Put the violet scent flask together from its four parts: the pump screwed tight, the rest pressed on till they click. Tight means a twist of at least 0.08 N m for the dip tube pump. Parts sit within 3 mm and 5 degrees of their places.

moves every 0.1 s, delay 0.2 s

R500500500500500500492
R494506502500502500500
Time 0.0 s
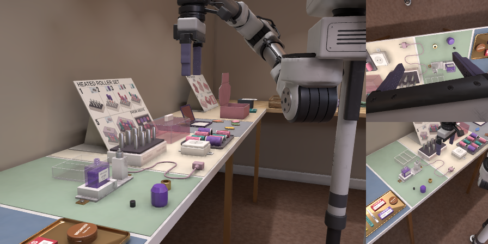C510 R507507446501600500473501404110e565477508

R484515504500506500479
R473524506500510500500
R466530508500512500466e479512503
R463533509500513501500e474519504
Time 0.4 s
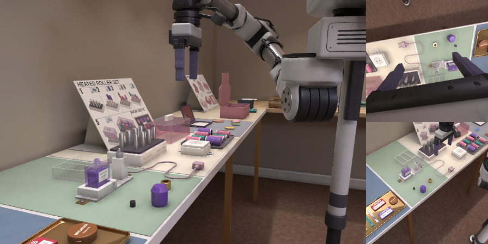C510 R501513447501600500465501406096e562477508

R462535509500514501482
R462535509500514501500
R461535509500514501487
R461535509500514501500
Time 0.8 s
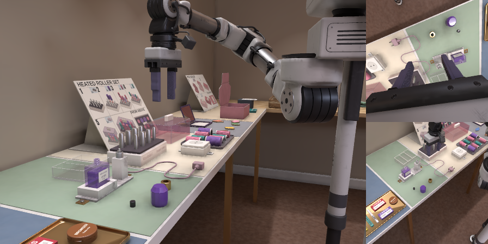C510 R485527451501600500448500415063e552484509

R461535509500514501488
R462534509500514501500
R463533509500513501493
R467529508501512501500
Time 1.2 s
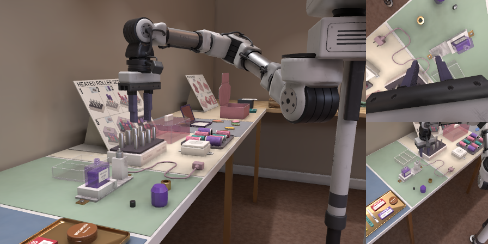C510 R469542455501600500431500427039e542489507

R474524506501509501500
R484515504500506501500
R493506502
hold
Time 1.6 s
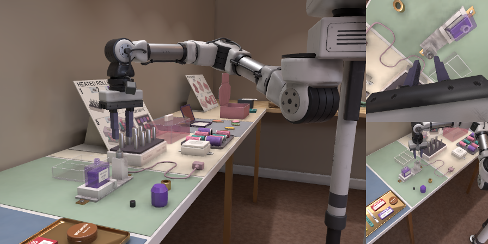C510 R458552458500600500422500437032e534493505

hold
R499509499
R498518498
R498522498
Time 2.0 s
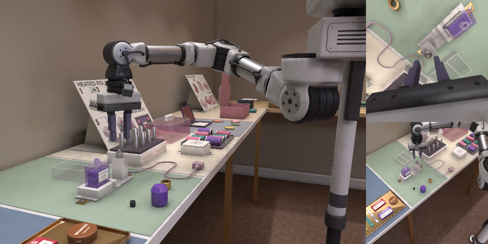C510 R457553458500600500422500438032e534494506

R499521499
R500517500
R500513500
R500507500
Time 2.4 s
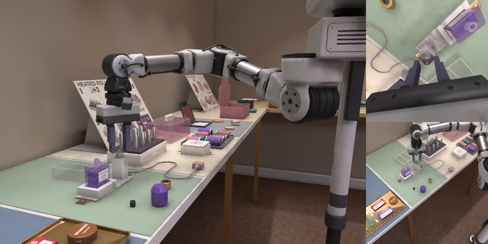C510 R457562457500600500422500438032e533498506

hold
hold
R500500500500500500486
hold
hold
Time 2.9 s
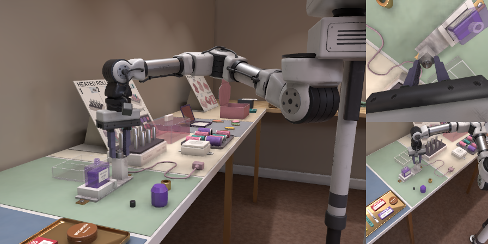C510 R457564457500600500422500438032e532499506

hold
hold
hold
R500486500500500500496
R500470500
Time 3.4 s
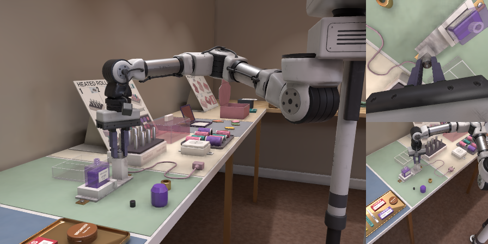C510 R457564457500600500422500438020e532499506

R500455500
R499451498500501500500
R494458485500506500500e490484488
R489471470500512500500e478494484
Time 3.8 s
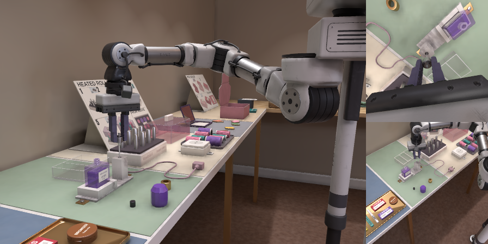C510 R457547457499600500421500438020e534491505

R484486458500515499500e469497478
R482497454500514500500
R484500459500511500500
R488500469500508501500
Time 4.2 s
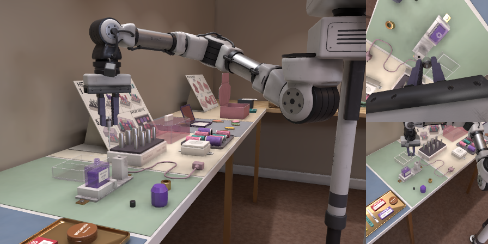C510 R451540442500600500411500454020e522489496

R494500483
hold
R500500500499501500500
hold
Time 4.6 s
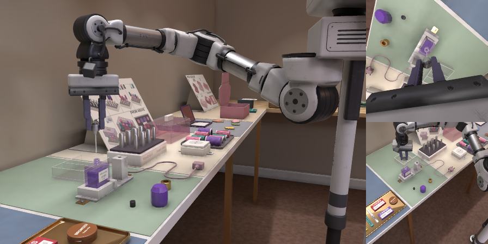C510 R447540433500600501408500460020e517488491

R500500500500500500500
R500503500
R500514500
R501527500
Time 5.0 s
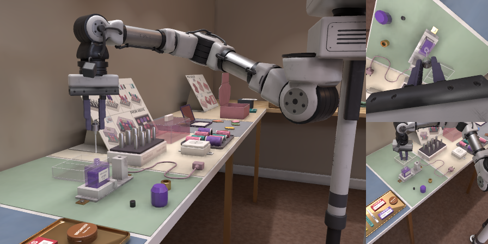C510 R447540433500600500408500461020e517488491

R501535501
R500535501
R500527500
R500518499500496500500
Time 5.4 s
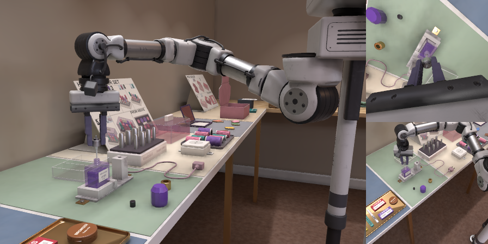C510 R448551434500600500408500461020e516492492

R500509500500477500500
R500505500500457500500
R500502500501448500500
R500501500501446500500
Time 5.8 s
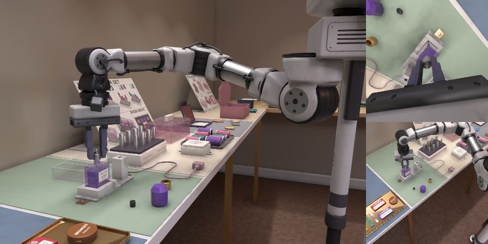C510 R448558434500600500425500434020e515498494

R501501500501445499500
R501502501501445499500
R500502500501445500500
R500501500500448500500
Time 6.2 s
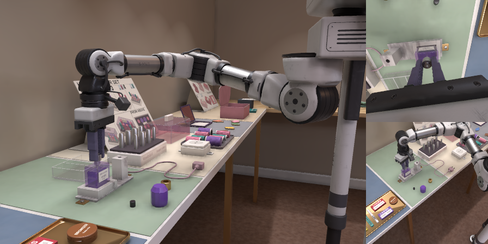C510 R448559434500600500495500400020e514503494

R500501500500467499500
R500500501500487500500
R500500500
hold
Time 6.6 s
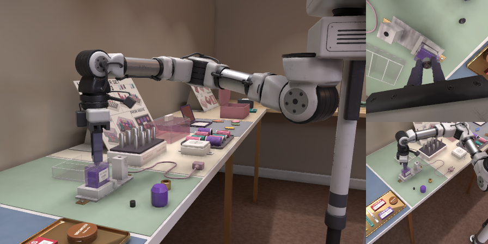C510 R448559434500600500543500410020e514505495

hold
R500501500
R500502500500504500500
R500503500500523500500
R500503500500544500500
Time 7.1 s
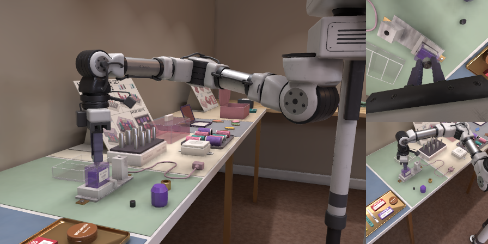C510 R448559434500600500541500409020e514505495

R500503500500555500500
R500503500500557500500
R500502500499558500500
R500502500499558500500
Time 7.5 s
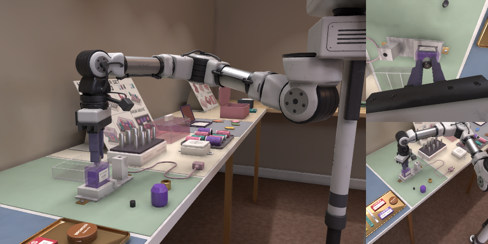C510 R448559434500600501472501404020e514502494

R500502500499558500500
R500502500500558500500
R500502500500558500500
R500502500499557500500e503485497
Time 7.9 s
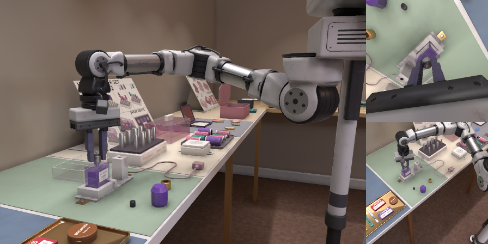C510 R448559433500600500410500456020e515498493

R500502501499557501500
R500502501500558500500
R500502501500558500500e500498499
R500502500500557500500e500503501
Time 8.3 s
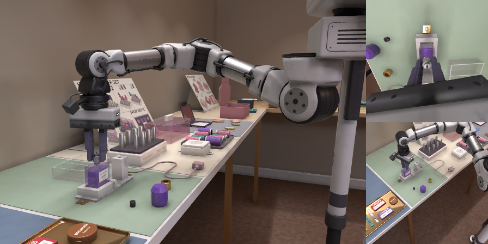C510 R447559433500600500407500536020e516492492

R500501500500557500500
R500501500500558500500e500499500
R500501500499558500500e500503502
R500501500499557501500
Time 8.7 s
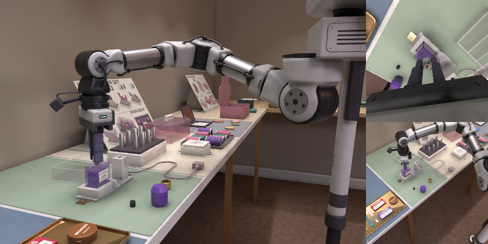C510 R447559434500600501465500593020e515492492

R500501500500557501500e501499500
R500501500500557500500e500504501
R500501500499557500500
R500501500499557500500e500504502
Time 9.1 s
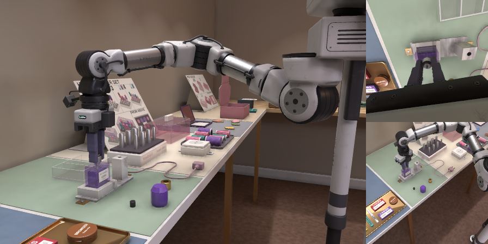C510 R447560434500600501545500589020e516492492

R500501500500557500500
R500501500499557500500e501496499
R500501500500557501500e500499500
R500501500500553501510e499505502
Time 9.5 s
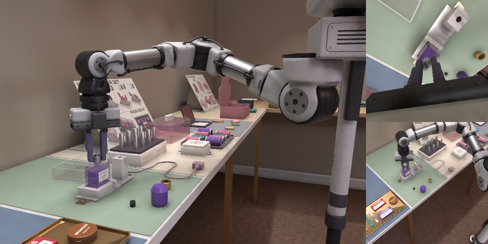C510 R448560434500600500596500527020e516491492

R500501499499534500508
hold
R500500500500502500500
R500500501500496500500
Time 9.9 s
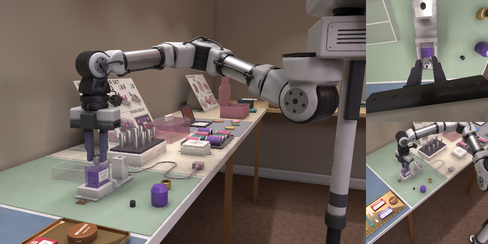C510 R448560434500600500597500477030e516492492

R500500500500477500500
R500500500500456500500
R500500500501445500500
R500500500501443500500
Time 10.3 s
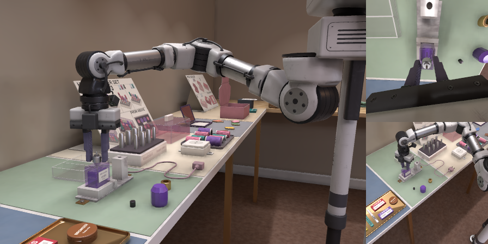C510 R448560434500600500600500508028e515494493

R500500500501443500500
R500500500500443500500e498515503
R500500500500443500500
R500501500500443500500
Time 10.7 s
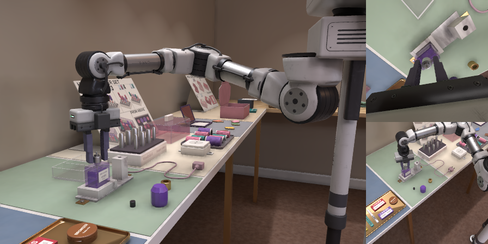C510 R448560434500600500561500579028e515499494

R500500500501443500500
R500500500501443500500
R500500500501443499500
R500500500500443499500
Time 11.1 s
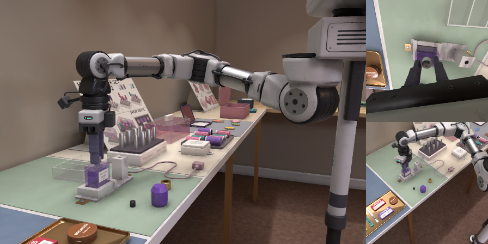C510 R448560434500600500483500598028e514503495

R500500499500443500500
R500500500500444500500
R500500500500444500500
R500501500500443500500e498510500
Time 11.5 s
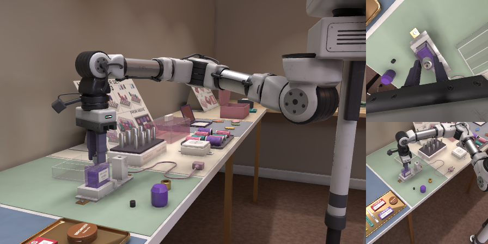C510 R448560434500600500416500554028e514507495

R500501500501443500500
R500500500501443500500
R500500500500443500500
R500500500500443499500
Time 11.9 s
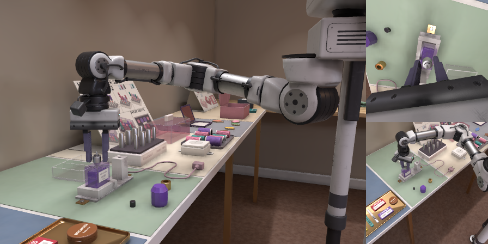C510 R448560434500600500403500474028e513510495

R500500500501443499500
R500500500501443500500
R500500500500443500500e499507500
R500500500500447500500
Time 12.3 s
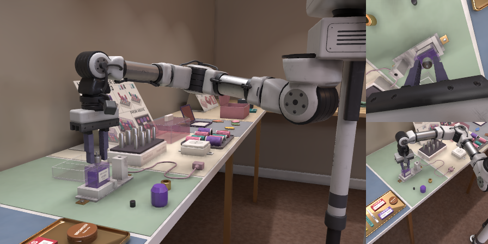C510 R448560434500600500454500411028e513512495

R500500499500466500500
R500500500
R500500500
R500500500500500500489
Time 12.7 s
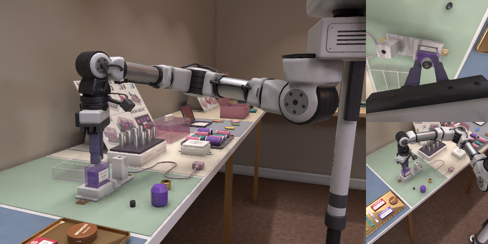C510 R448560434500600500503500400028e513514495

hold
R500500500
hold
hold
hold
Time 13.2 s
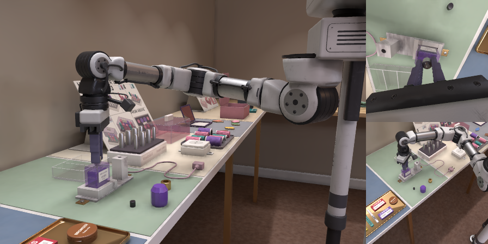C510 R448560434500600500503500400020e513513495

R500500500500523500496
R500500500500546500500
R500500500500556500500
R500500500500557500500
R500500500499557500500e500498500
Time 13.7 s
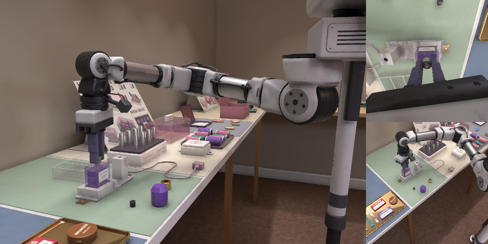C510 R448560434500600500462500408020e513512495

R500500500499557500500
R500500500500557500500
R500500500500557500500
R500500500500557501500
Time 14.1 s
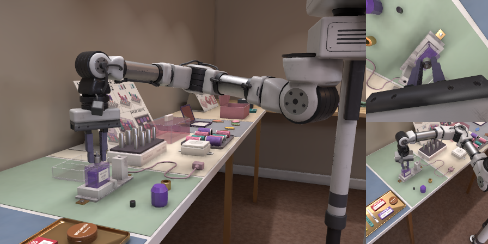C510 R448560434500600500406500466020e513510495

R500500500499557501500
R500500500499557500500
R500500501500557500500
R500500500500557500500
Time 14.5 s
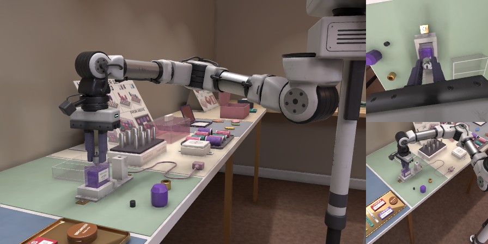C510 R448560434500600500411500546020e513507495

R500500500500557501500
R500500500500557500500
R500500500500557500500e502494500
R500500500500557500500
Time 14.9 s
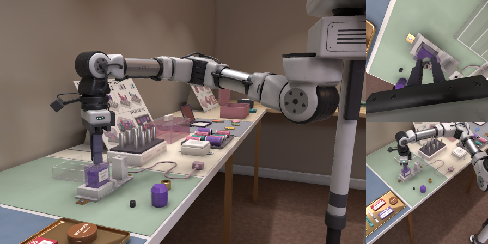C510 R448560434500600500474500597020e514503494

R500500500500557500500
R500500500500557500500
R500500500500557501500
R500500500500557501500
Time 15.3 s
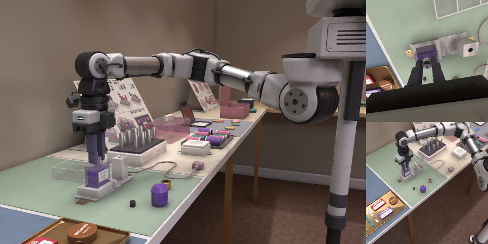C510 R447560434500600500554500584020e514500494

R500500500499557500500
R500500500499557500500
R500500500500553500510
R500500500500534500508
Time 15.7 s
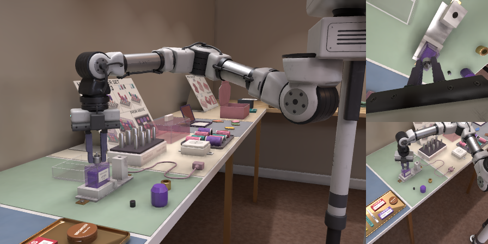C510 R448560434500600500599500517020e515495493

hold
hold
R500500500500496500500
R500500500500477500500e499508503
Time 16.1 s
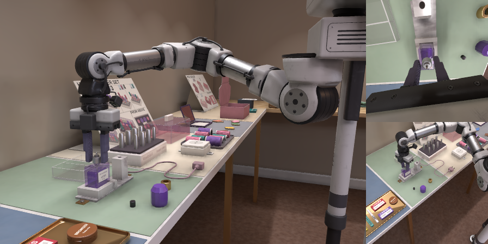C510 R448560434500600500597500476030e515493492

R500500500500456500500
R500500500500445500500
R500500500501443500500
R500500500501443500500
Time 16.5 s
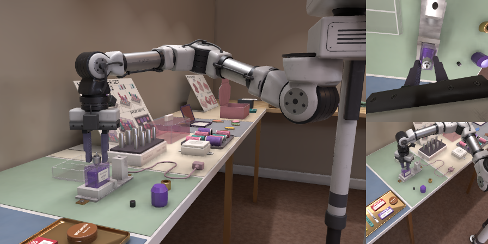C510 R448560434500600500598500519028e515497493

R500500500500443500500
R500500500500443500500e499513503
R500501500501443500500
R500500500501443500500
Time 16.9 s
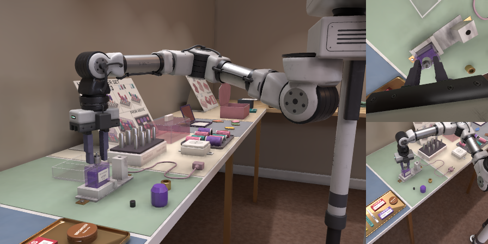C510 R447560434500600500552500585028e514501494

R500500500500443500500
R501500500500444500500
R500500500500444500500
R500500500501443500500
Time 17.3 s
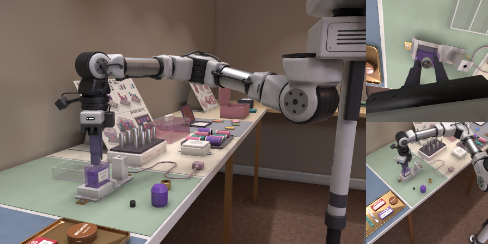C510 R448560434500600500472500596028e514505495

R500500500501443500500e498510500
R500501500500443499500
R500501500500443499500
R500500500501443500500
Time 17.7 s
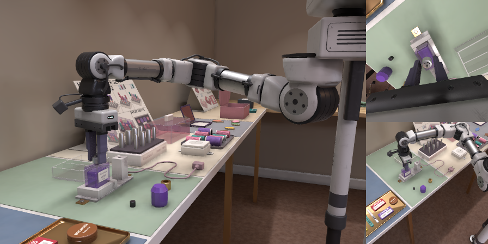C510 R448560434500600500411500545028e513509495

R500500499500443500500
R500500499500443500500
R500500500500443500500
R500500501501443500500
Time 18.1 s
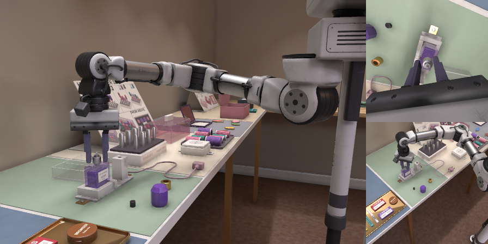C510 R448560434500600500407500464028e513511495

R500500501501443500500
R500500500501443500500
R500500499500447499500e498507499
R500500499500466499500
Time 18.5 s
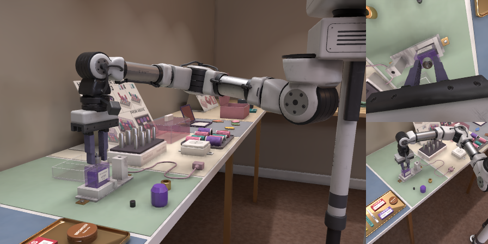C510 R448560434500600500463500407028e513513495

R500500500500487500500
hold
R500500500500500500489
hold
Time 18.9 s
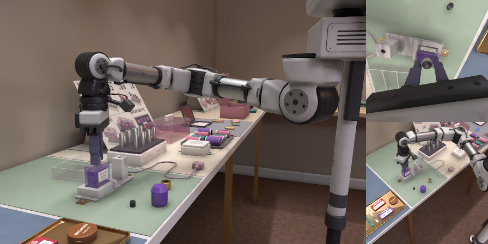C510 R448560434500600500504500400028e512514495

hold
hold
hold
hold
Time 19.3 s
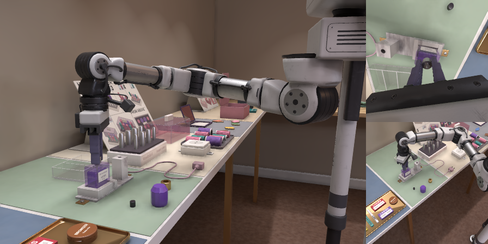C510 R448560434500600500504500400020e512514495

R500500500500500500496
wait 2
R500500500500523500500
R500500500500547500500
R500500500500557500500
R500500500500557500500
R500500500500557501500
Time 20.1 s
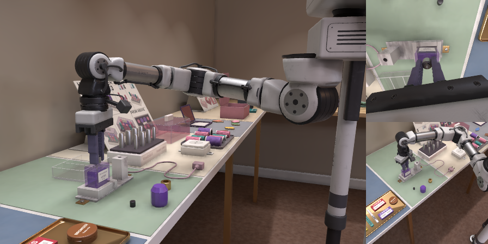C510 R448560434500600500461500408020e512512495

R500500501500557501500
R500500501499557500500e501499501
R500500501499557500500
R500500500500557500500
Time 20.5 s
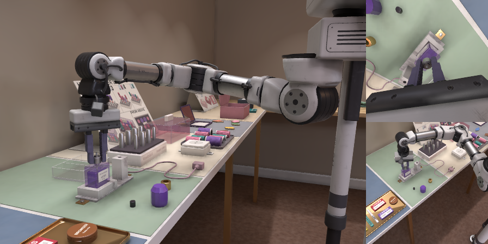C510 R448560434500600500406500466020e513510495

R500500500500557500500
R500500500500557501500
R500500500500557501500
R500500500500557500500
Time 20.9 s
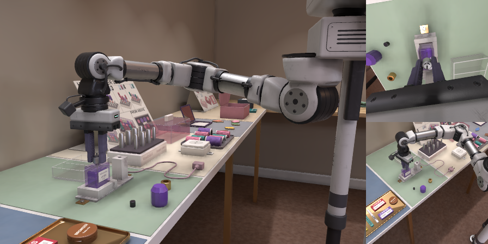C510 R447560434500600500412500547020e513508495

R500500500500557500500
R500500500500556500500
R500500500500556501500
R500500500499557501500
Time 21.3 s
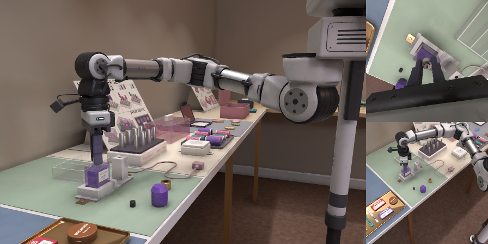C510 R447560434500600500475500597020e514504494

R500500500499557500500
R500500500500557500500
R500500500500557500500
R500500500500557500500e502492499
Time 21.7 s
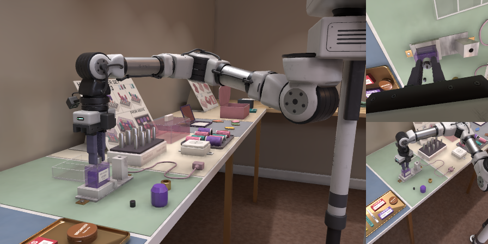C510 R447561434500600500554500584020e514500494

R500500500499557500500
R500500500500557500500
R500500500500553500510
R500500500500534501508
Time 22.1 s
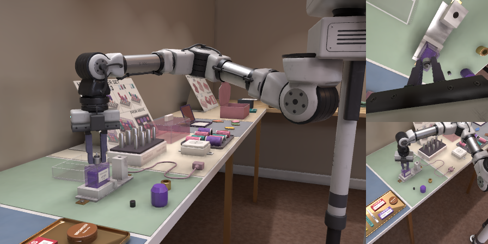C510 R448561434500600500599500517020e515496493

R500500500500513501500
R500500500500502500500
R500500500500496500500
R500500500500478500500
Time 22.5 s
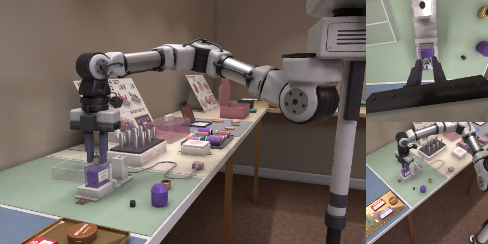C510 R448561434500600500597500476028e515494492

R500500500500458500500
R500500500501448499500
R500500500501446500500e498513503
R500500500500446500500
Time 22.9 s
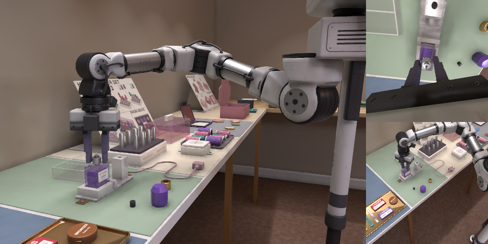C510 R448561434500600500599500517028e515497493

R500500500500446500500
R500500500501446500500
R500500500501445500500
R500500500500445500500
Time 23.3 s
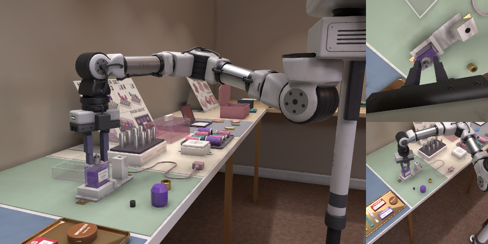C510 R448561434500600500558500582028e514501494

R500500500500446500500
R500500500501446500500e498511501
R500500500501446500500
R500501500500446499500
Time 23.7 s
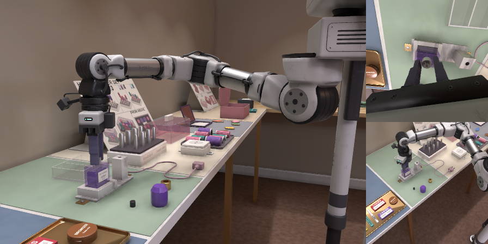C510 R448560434500600500482500598028e514505495

R500501500500446499500
R500500500500446500500
R500499500500446500500
R500500500501446500500
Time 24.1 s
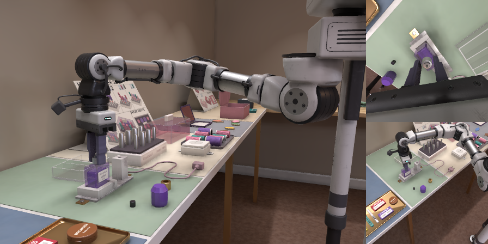C510 R447561434500600500418500557028e513508495

R500501500501445500500
R500501500500445500500
R500500500500446500500e499508500
R500499500500446500500
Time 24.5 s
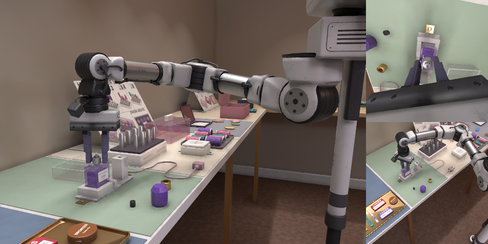C510 R448561434500600500402500481028e513510495

R500500500501446500500
R500500500501446500500
R500500499500449499500
R500500500500468499500
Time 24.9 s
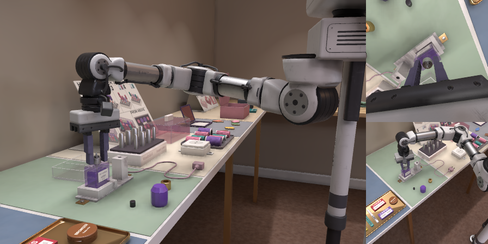C510 R448561434499600500444500417028e513513495

R500500500500488500500
hold
R500500500500500500489
hold
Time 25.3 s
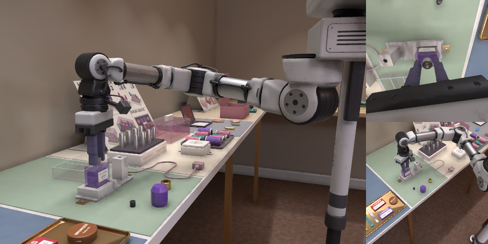C510 R448561434500600500480500402028e513513495

hold
hold
hold
hold
hold
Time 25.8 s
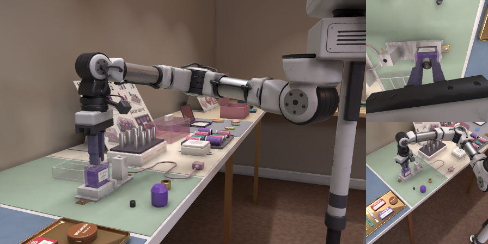C510 R448561434500600500480500402020e513513495

R500500500500500500496
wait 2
R500500500500522500500
R500500500500544500500
R500500500500554500500e500498500
R500500500500554501500
R500500500500554501500
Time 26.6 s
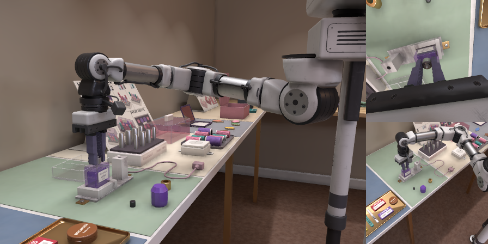C510 R448561434500600500443500418020e512512495

R500500500499554500500
R500500501499554500500
R500500500500554500500
R500500500500554501500
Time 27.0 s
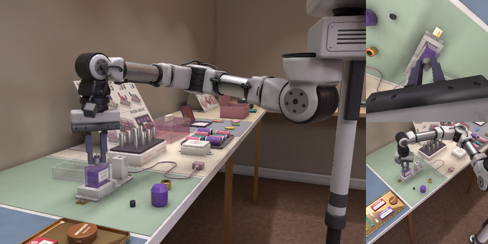C510 R447561434500600500402500482020e513510495

R500500500500555501500
R500500501500555500500
R500500501500554500500
R500500500500554500500
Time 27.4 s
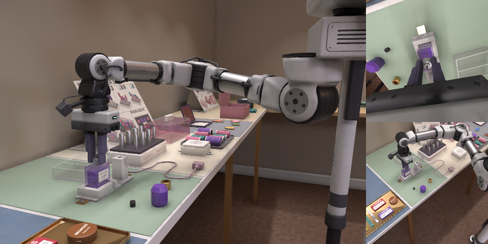C510 R448561433500600500419500558020e513507495

R501500500500554501500
R501500500500554501500e501496500
R500500500500554500500
R500500500499555500500
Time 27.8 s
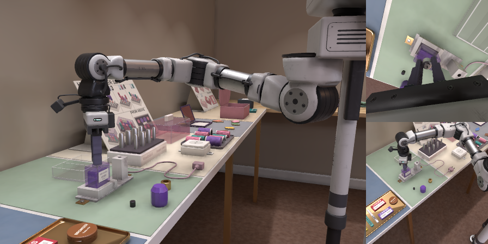C510 R448561434500600500483500599020e514505495

R500500500499555500500
R500500500500554500500
R500500500500554500500
R500500500500555500500
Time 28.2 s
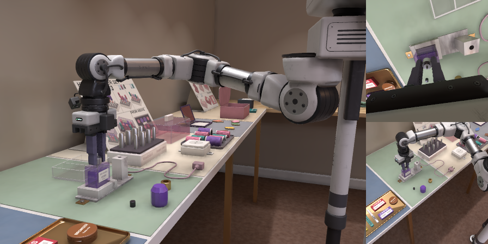C510 R448561434500600500559500581020e514501494

R500499500499555500500
R500499500499555500500
R500499500500551500500
R500500500500532501500
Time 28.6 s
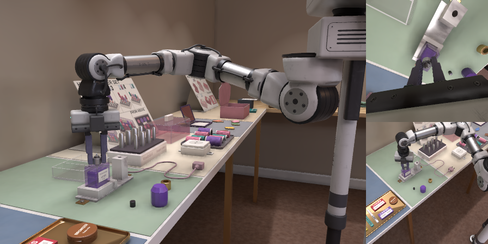C510 R448561434500600500599500515021e515497493

R500500500500513500500
hold
hold
R500500500500500500514
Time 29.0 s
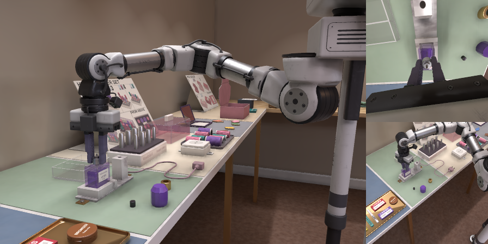C510 R447561434500600500597500477020e515495492

hold
hold
hold
hold
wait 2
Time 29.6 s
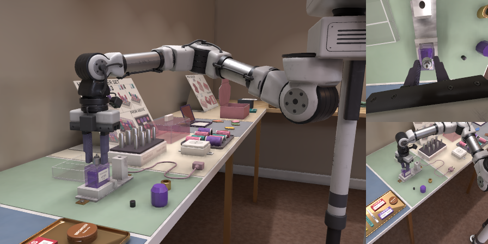C510 R448561434500600500597500477034e515495492

hold
R500490500
R502480500500499500504
R510474502500494501500
R521476504500488500500
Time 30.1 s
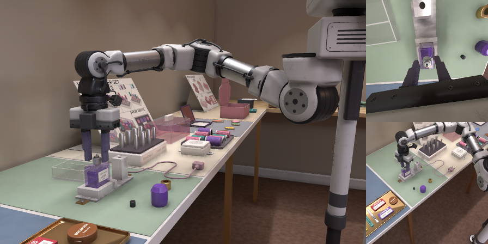C510 R448557434500600500597500477034e516493492

R536485506500484500500
R548495508500483500500e532500525
R555499510500483500500
R556501510500483499500
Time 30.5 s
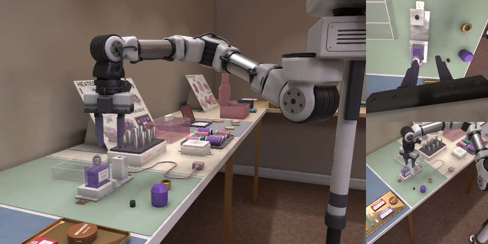C510 R462550436499600500600501498038e526490499

R553507509500482499500
R547515508500481499500
R536528506500480499500
R524537504500481499500
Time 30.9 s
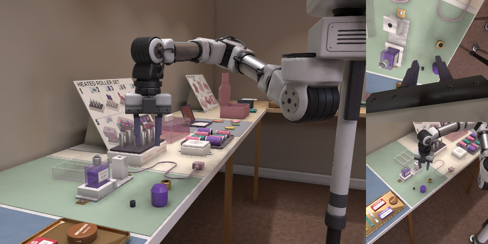C510 R484553439499600500597501524038e542492508

R513538502500485499500e502525508
R505532500500489499500
R501519499500494500500
hold
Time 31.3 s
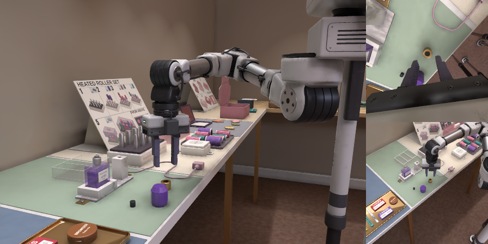C510 R490568440500600500589500545038e544501512

hold
hold
R500513501
R500526502
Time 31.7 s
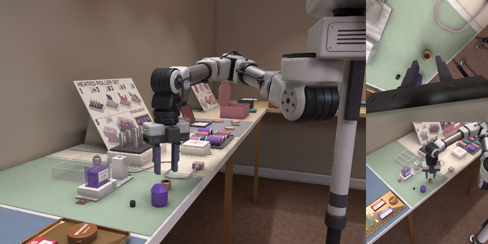C510 R490569440500600500589500546038e544502512

R500528502
R500520500
R501511500
hold
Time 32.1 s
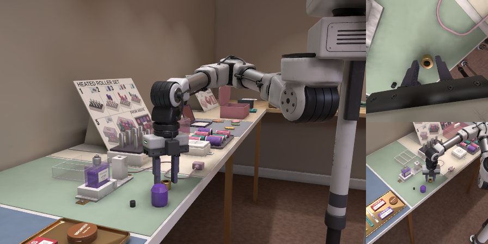C510 R490579441500600500589500546038e542506513

hold
R500499500500500500462
hold
hold
hold
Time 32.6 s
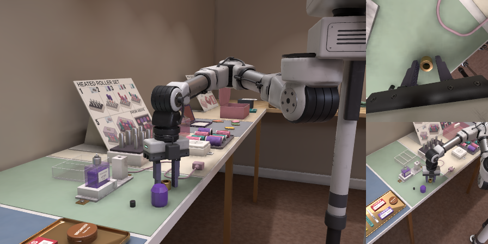C510 R490580441500600500589500546038e542507513

hold
hold
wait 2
R500485500500495500500
R499468500500490500500
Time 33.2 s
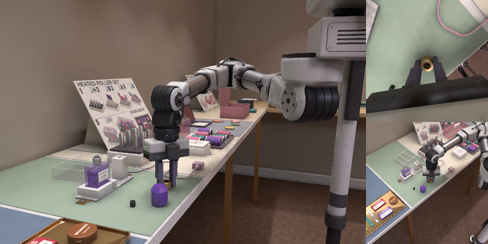C510 R490580441500600500589500546026e542507513

R499454500500485500500
R498449499500483500500e504483497
R490452498500482500500
R481460497500481499500
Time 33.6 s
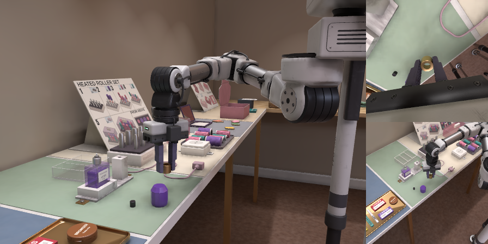C510 R490563441499600500578500563026e545499512

R468472494500480499500
R457483492500480500500
R450493491501481500500
R447498490501482501500
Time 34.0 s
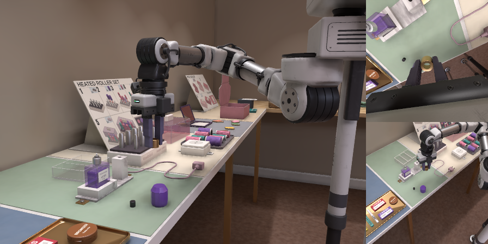C510 R478550438501600500557500582026e535497507

R445501490500483501500
R447502491500483501500
R458505493500486501500
R472508495501489501500e481510486
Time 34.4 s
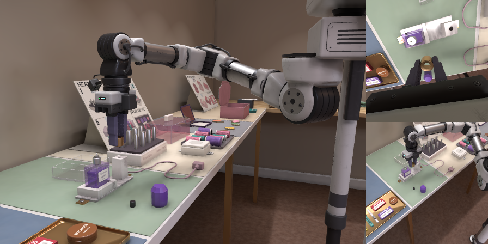C510 R458549435501600500537500593026e523498500

R486512498
R495514500500498501500
R499510500
hold
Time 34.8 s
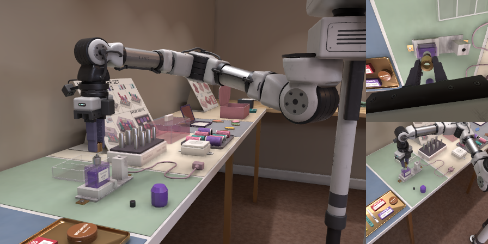C510 R447554433500600500524500597026e514502494

hold
hold
R500504501
R500507501500504500500
R500506500500522500500
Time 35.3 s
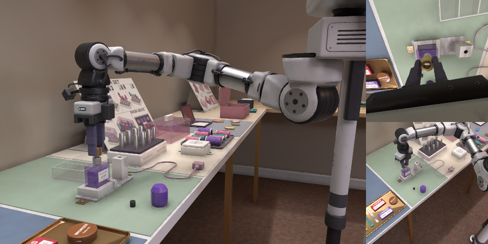C510 R447555433500600500524500597026e514503494

R500503500500542500500
R500501500500552500500
R500501501499555500500
R500502500499555500500
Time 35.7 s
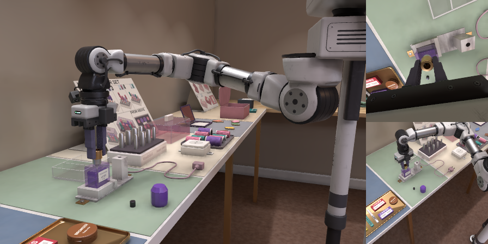C510 R448557434500600500561500580026e514501494

R500502500499555500500
R500502500500554500500
R500502500500551500500e501493498
R500501500500533500500
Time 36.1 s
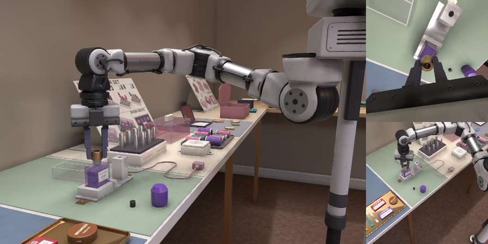C510 R447558434500600500599500512026e515497493

hold
hold
R500500500500500500500
hold
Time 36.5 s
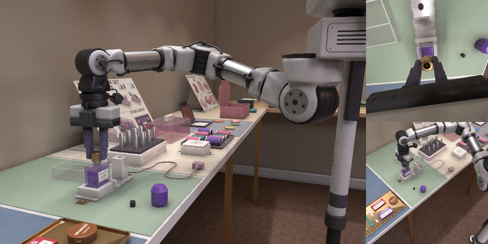C510 R447558434500600500596500473026e515496493

hold
R500503500
R500507500
R500509500
R500509500
R500508500
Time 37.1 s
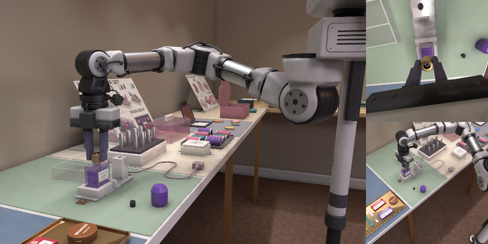C510 R447560434500600500596500473026e515497493

R500510500
R500511500
R500513500
hold
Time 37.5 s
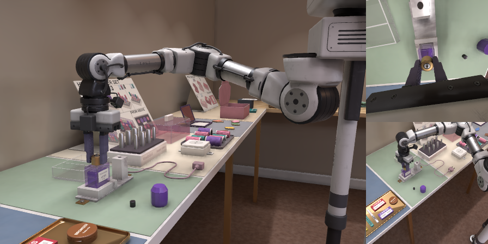C510 R447561434499600500596501473026e515497493

hold
R500504500
R500498500
R500496500
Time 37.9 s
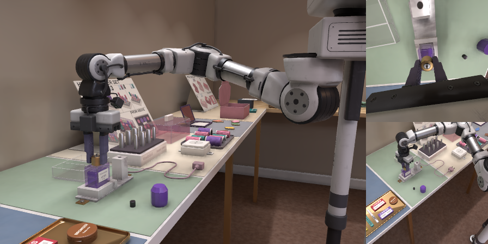C510 R448561434500600500596500473026e515497493

hold
hold
hold
R500501500
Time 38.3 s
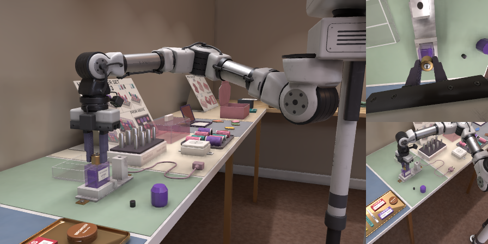C510 R447560434500600500596500473026e515497493

R500503500500500500514
hold
hold
hold
hold
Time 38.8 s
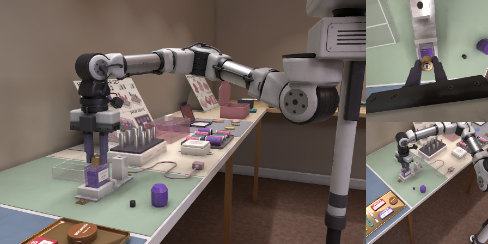C510 R447561434500600500596500473026e515497493

hold
hold
hold
R500490500
R501481500500499500490
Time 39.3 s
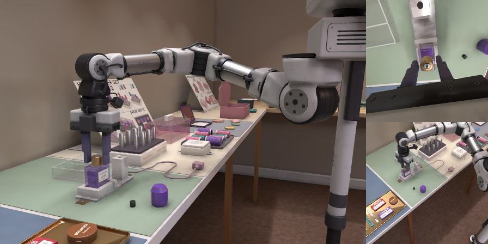C510 R447561434500600500596500473040e515497493

R501478500500494500500
R503482498500489500484
R506487495500485500500
R510490492500482500500
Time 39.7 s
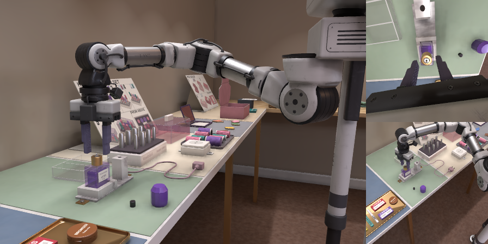C510 R448553433500600500598500481033e516494493

R514494489500481500500
R518498486500481500500
R519500484500481500500
R519500484500482500500
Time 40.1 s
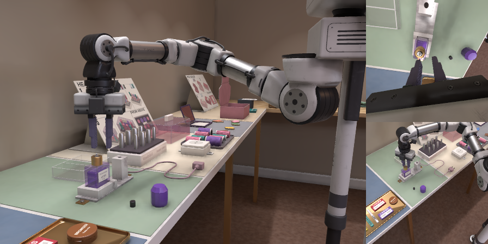C510 R454550429500600500600500508024e517493493

R519500485500482499500e498505501
R519501485500481499500
R517503486500481500500
R516504487500481500500
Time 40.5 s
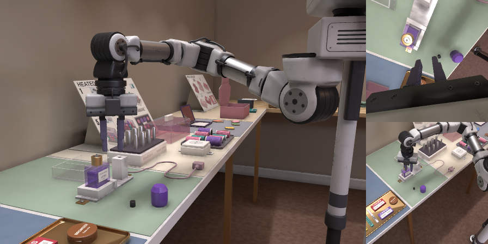C510 R462550422500600500594500535024e517494494

R515506488500482500500
R513508489500482500500
R511510491500481500500
R510512493500481499500
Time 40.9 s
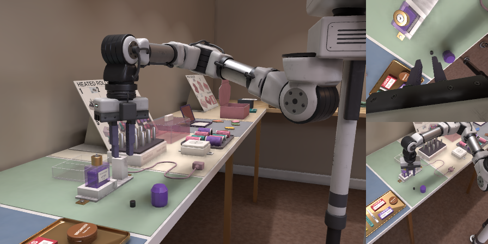C510 R468553417500600500581500559024e516496494

R508514494500482500500
R506516495500482500500
R505518496500481500500
R503520497500481500500
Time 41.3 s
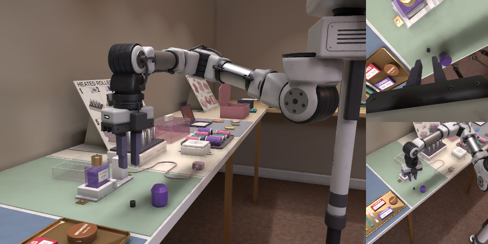C510 R471558415500600500565500576024e515499494

R502522499500482500500e496518500
R501522500500483500500
R500520500500485500500
R500514500500489500500
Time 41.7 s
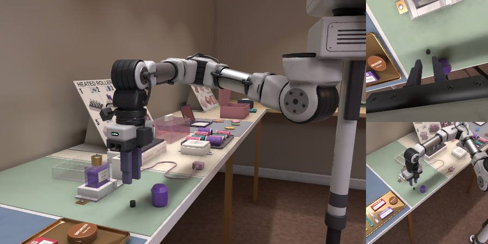C510 R472568414500600500539500592024e513507494

R500507500500494500500
hold
hold
R500500500
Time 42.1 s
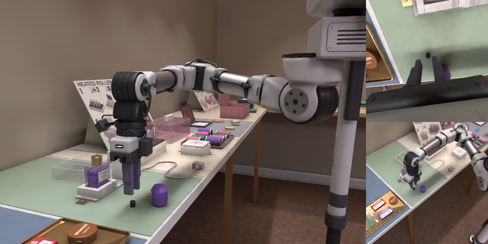C510 R472571414500600500529500596024e513509494

R500502500
R500511502
R500519503
R501521503
R501516501
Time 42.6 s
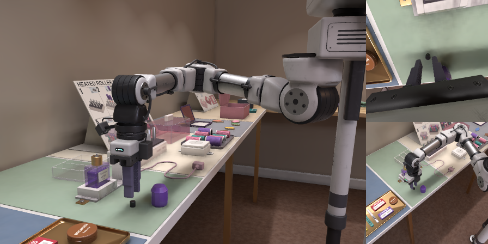C510 R472576414500600500529500596024e513511495

R500509500
hold
hold
R500500500500500500476
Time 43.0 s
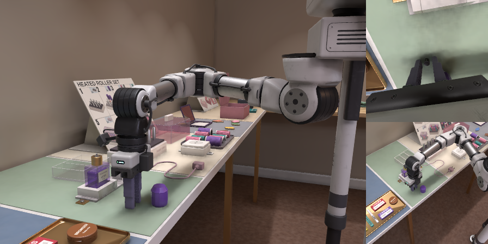C510 R472580415500600500529500596024e513513495

hold
hold
hold
hold
hold
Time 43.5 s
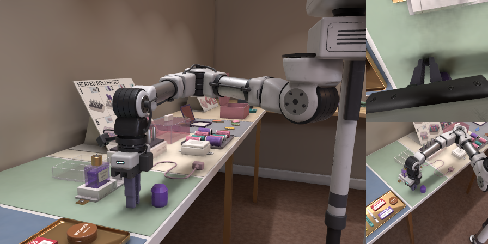C510 R472580415500600500529500596012e513513495

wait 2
R500486500
R500471500
R500458500500499500500
R499452501
R493450505500499500500
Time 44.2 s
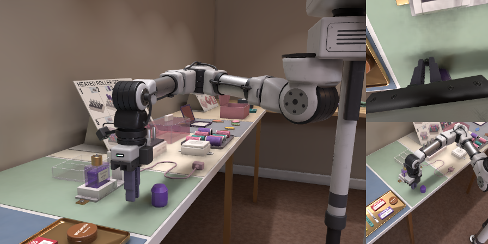C510 R472572415500600500529500596012e513508495

R486454511500498500500e504483499
R475466519e503491500
R465480526501499500500e501497500
R460491530501499500500
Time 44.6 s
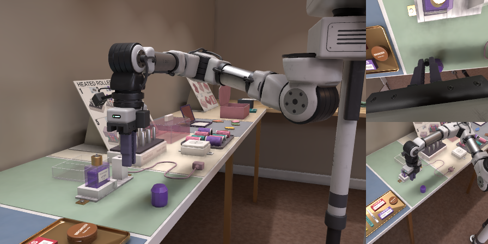C510 R468552418500600500526500596012e515500495

R461498529
R467501525500499500500
R475501519
R486501511
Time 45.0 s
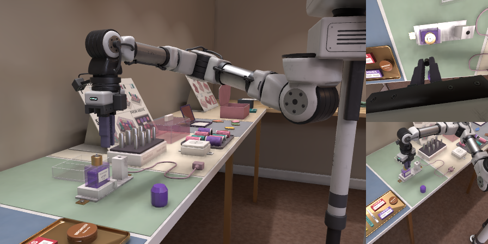C510 R453549430501600500525500597012e514501494

hold
R500500500
hold
R500501500
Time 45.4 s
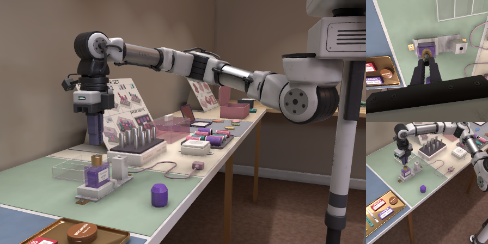C510 R448549434500600500525500597012e514502494

R500506499
R500512499
R500513499
R500511500
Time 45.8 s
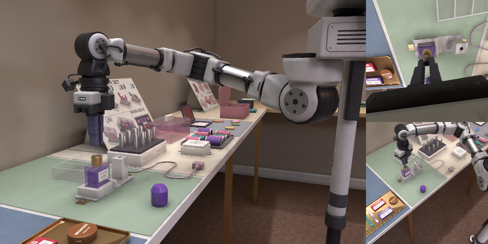C510 R448550434500600500525500597012e514503494

R500510500
R500510500
R501510500
R501511500
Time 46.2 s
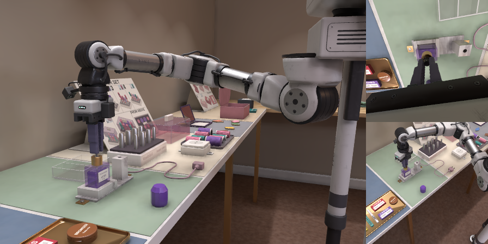C510 R448554434500600500525500597012e514504494

R500510500
R501508500
hold
hold
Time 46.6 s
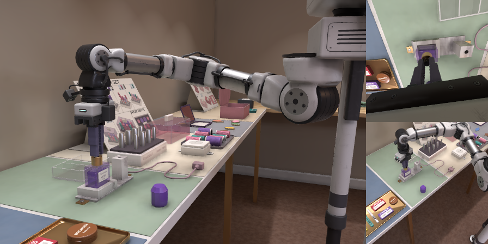C510 R448556434499600500525500597012e514505495

R500502500
R500497500
R501495500
hold
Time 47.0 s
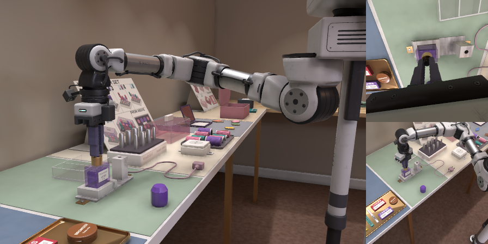C510 R448556434500600500525500597012e514505495

hold
hold
R499501500
R500503500500500500514
hold
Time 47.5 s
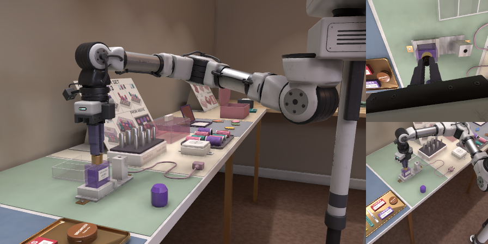C510 R448555434500600500525500597012e514504494

R500501500
R500500500
hold
hold
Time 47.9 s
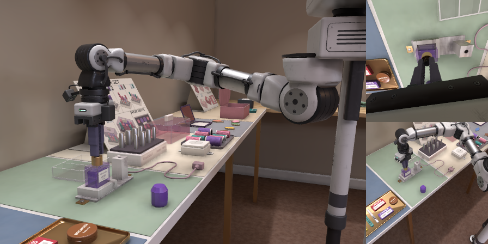C510 R448556434500600500525500597019e514505494

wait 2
R500494500
R502488499500500500524
R511486496
R521489491
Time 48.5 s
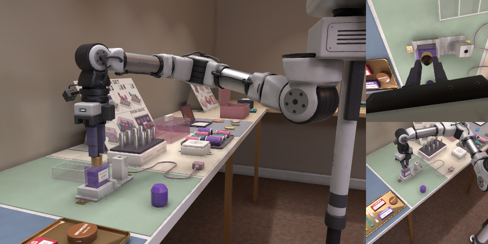C510 R448554434500600500525500597026e514503494

R532494487
R540498483
R544500482e511500510
R545501481
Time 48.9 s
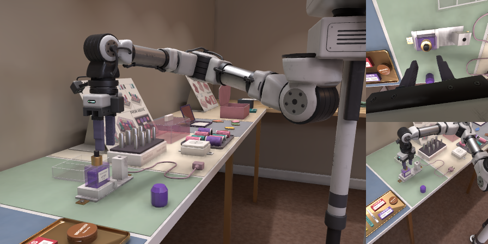C510 R458550429500600500525500597050e518500497

R545502481
R544505482
R537515485
R528526488
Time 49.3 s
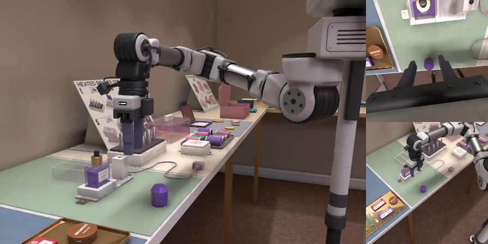C510 R477551421500600500525500597050e521499499

R517529493
R507525497
R502514499
R500505499
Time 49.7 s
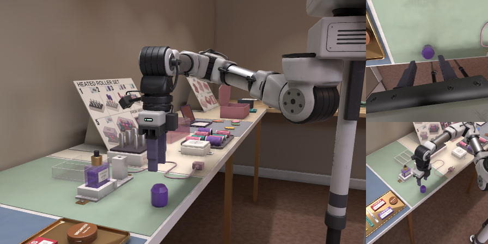C510 R487561417500600501525499597050e521503500

hold
hold
R500512502500496500500
R501525504500493500500
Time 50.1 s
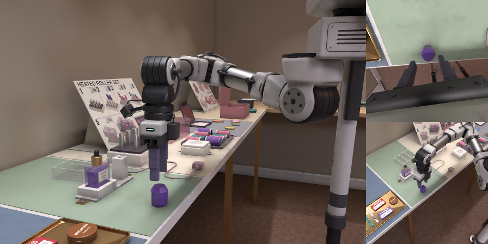C510 R487563417500600500525500597050e521504500

R501532503
R501531501e498517501
R501526500e498516501
R500519500
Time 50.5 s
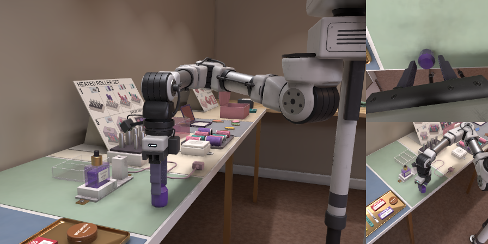C510 R487575418500600500519500598050e520510501

R500510500
hold
hold
R500499500500500500460
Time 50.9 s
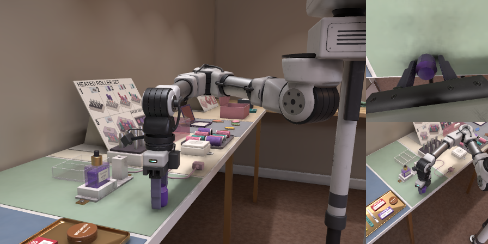C510 R488580418500600500519500598050e520513501

R500499500500500500460
R500500500500500500460
hold
hold
R500500500500500500462
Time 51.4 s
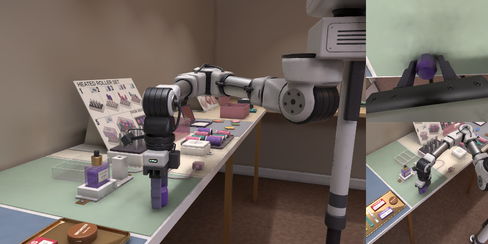C510 R488580418500600500519500598038e520513501

hold
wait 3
R500485500500499500500
R499469500
R499455500500498500500
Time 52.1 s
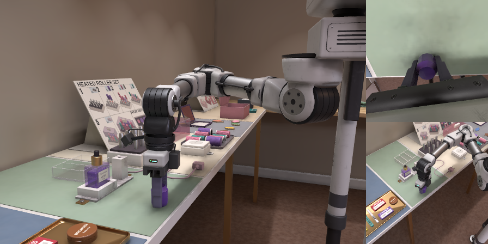C510 R488578418500600500518500598037e520512501

R499449500500498500500
R493447503500498500500
R484451506500498500500e502483497
R469464512500497500500
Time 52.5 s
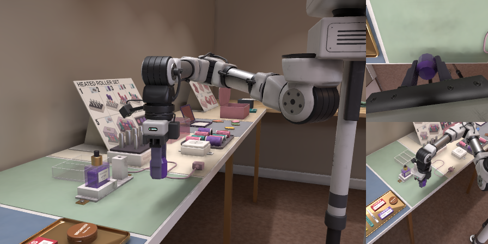C510 R486558418500600500516500599037e522502501

R457479517
R450491519500498500500
R449498520500498500500
R449501520501498500500
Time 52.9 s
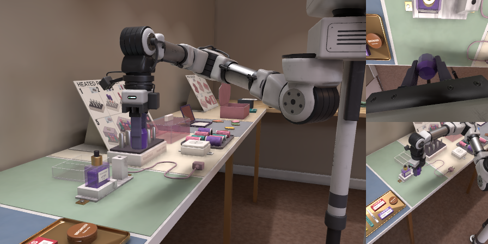C510 R470547424500600500512500599037e520500499

R451502519501498501500
R460505515
R473511511500499501500
R486516505
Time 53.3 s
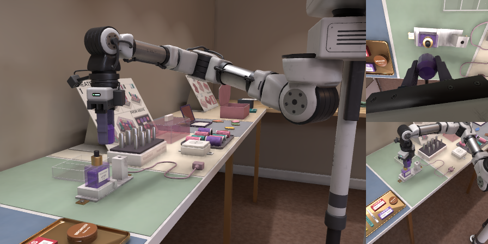C510 R451547432501600500510500600037e515501495

R495518502
R499513500
hold
hold
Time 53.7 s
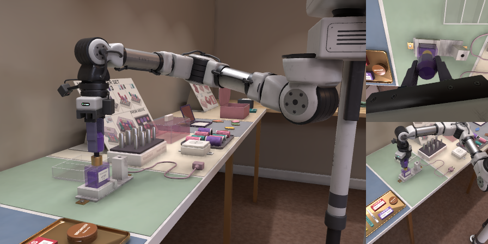C510 R447553434500600500509500600037e514504494

hold
R501503500
R501507500500503500500
R501507500500522500500e500503501
R500503500500542500500
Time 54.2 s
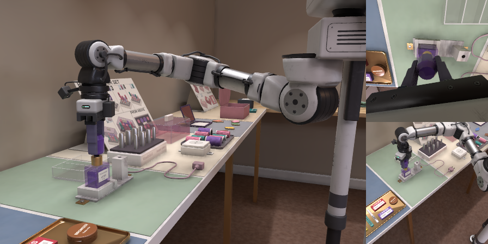C510 R448554434500600500509500600037e514505495

R499501500500552500500
R499501500500554500500
R500502500500555500500
R500502500499555500500
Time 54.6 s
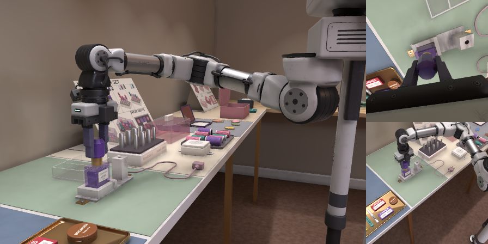C510 R448556434500600500564500577037e514503494

R500502500499555500500
R500502500499551500500
R500501500500532500500
R500500500500513500500
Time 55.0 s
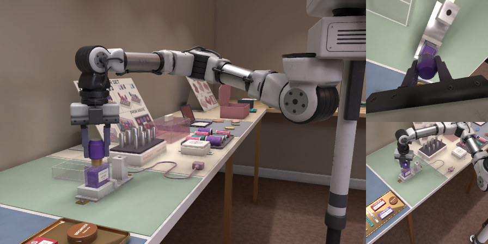C510 R448557433500600500600500508037e515499494

hold
hold
R500505500
R500510500
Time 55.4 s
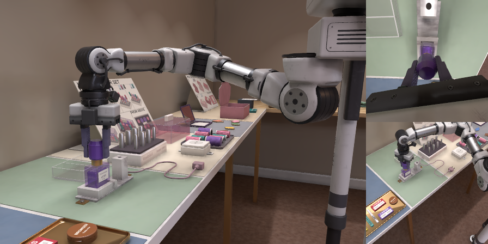C510 R448557433500600500599500488037e515498494

R500512500e498509501
R500511500
R500508500
R500509500
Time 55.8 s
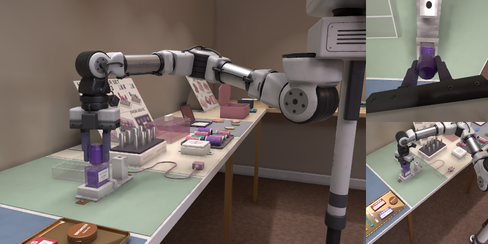C510 R448561433500600500599500488037e514501494

R500511500
R500512500
hold
hold
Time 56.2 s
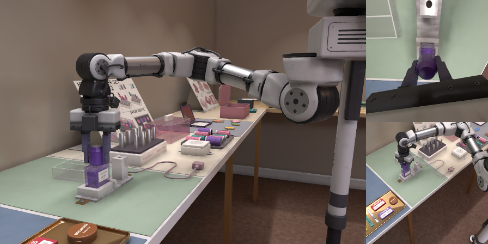C510 R447561433500600500599500488037e514501494

R500504501
R500497501
R500496500
R500496500
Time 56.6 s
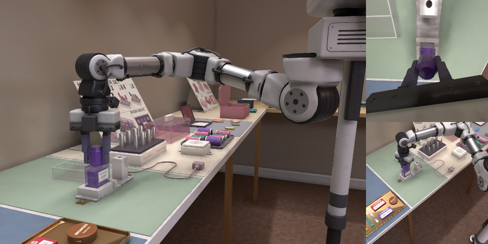C510 R447561433500600500599500488037e514501494

hold
hold
R500501500
R500503500500500500515
hold
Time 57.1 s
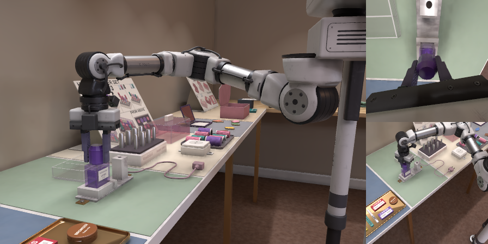C510 R448560433500600500599500488037e514500494

hold
hold
hold
hold
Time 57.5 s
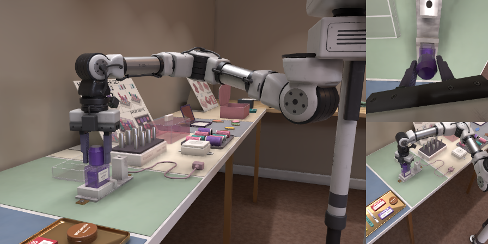C510 R447561433500600500599500489052e514500494

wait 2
R500488500500500500506
R500474500500500500515
R501462500
R505457500500500500518
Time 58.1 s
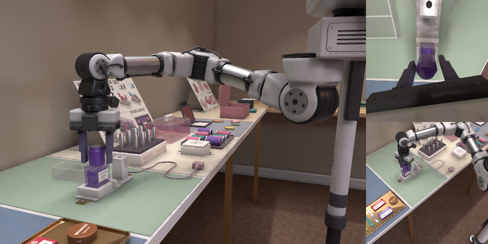C510 R447558433500600500599500488052e515498493

R514459500
R523465500
R525475499e515489508
R521484499
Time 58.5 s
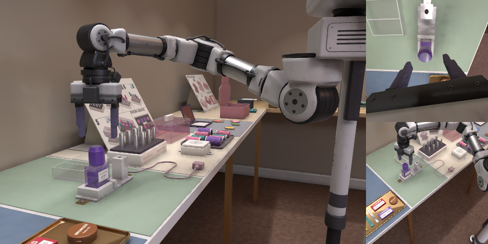C510 R451541433500600500599500489070e519489494

R512493500
R505497500
hold
hold
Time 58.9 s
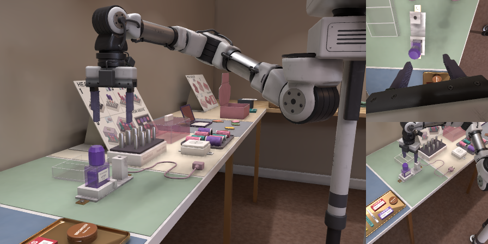C510 R459535433500600500599500489070e523487496

hold
hold
hold
hold
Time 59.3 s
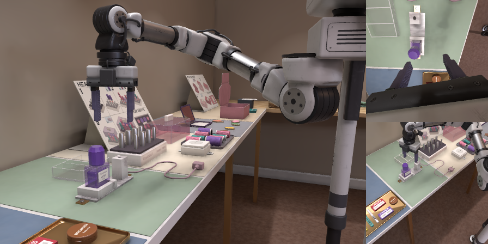C510 R459535433500600500599500489070e523487496

hold
hold
hold
hold
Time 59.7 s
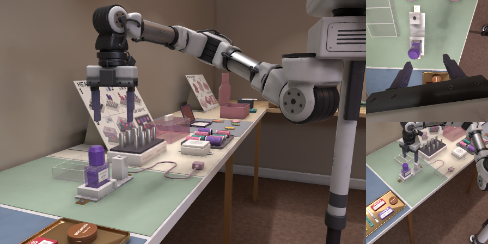C510 R459535433500600500599500489070e523487496

done
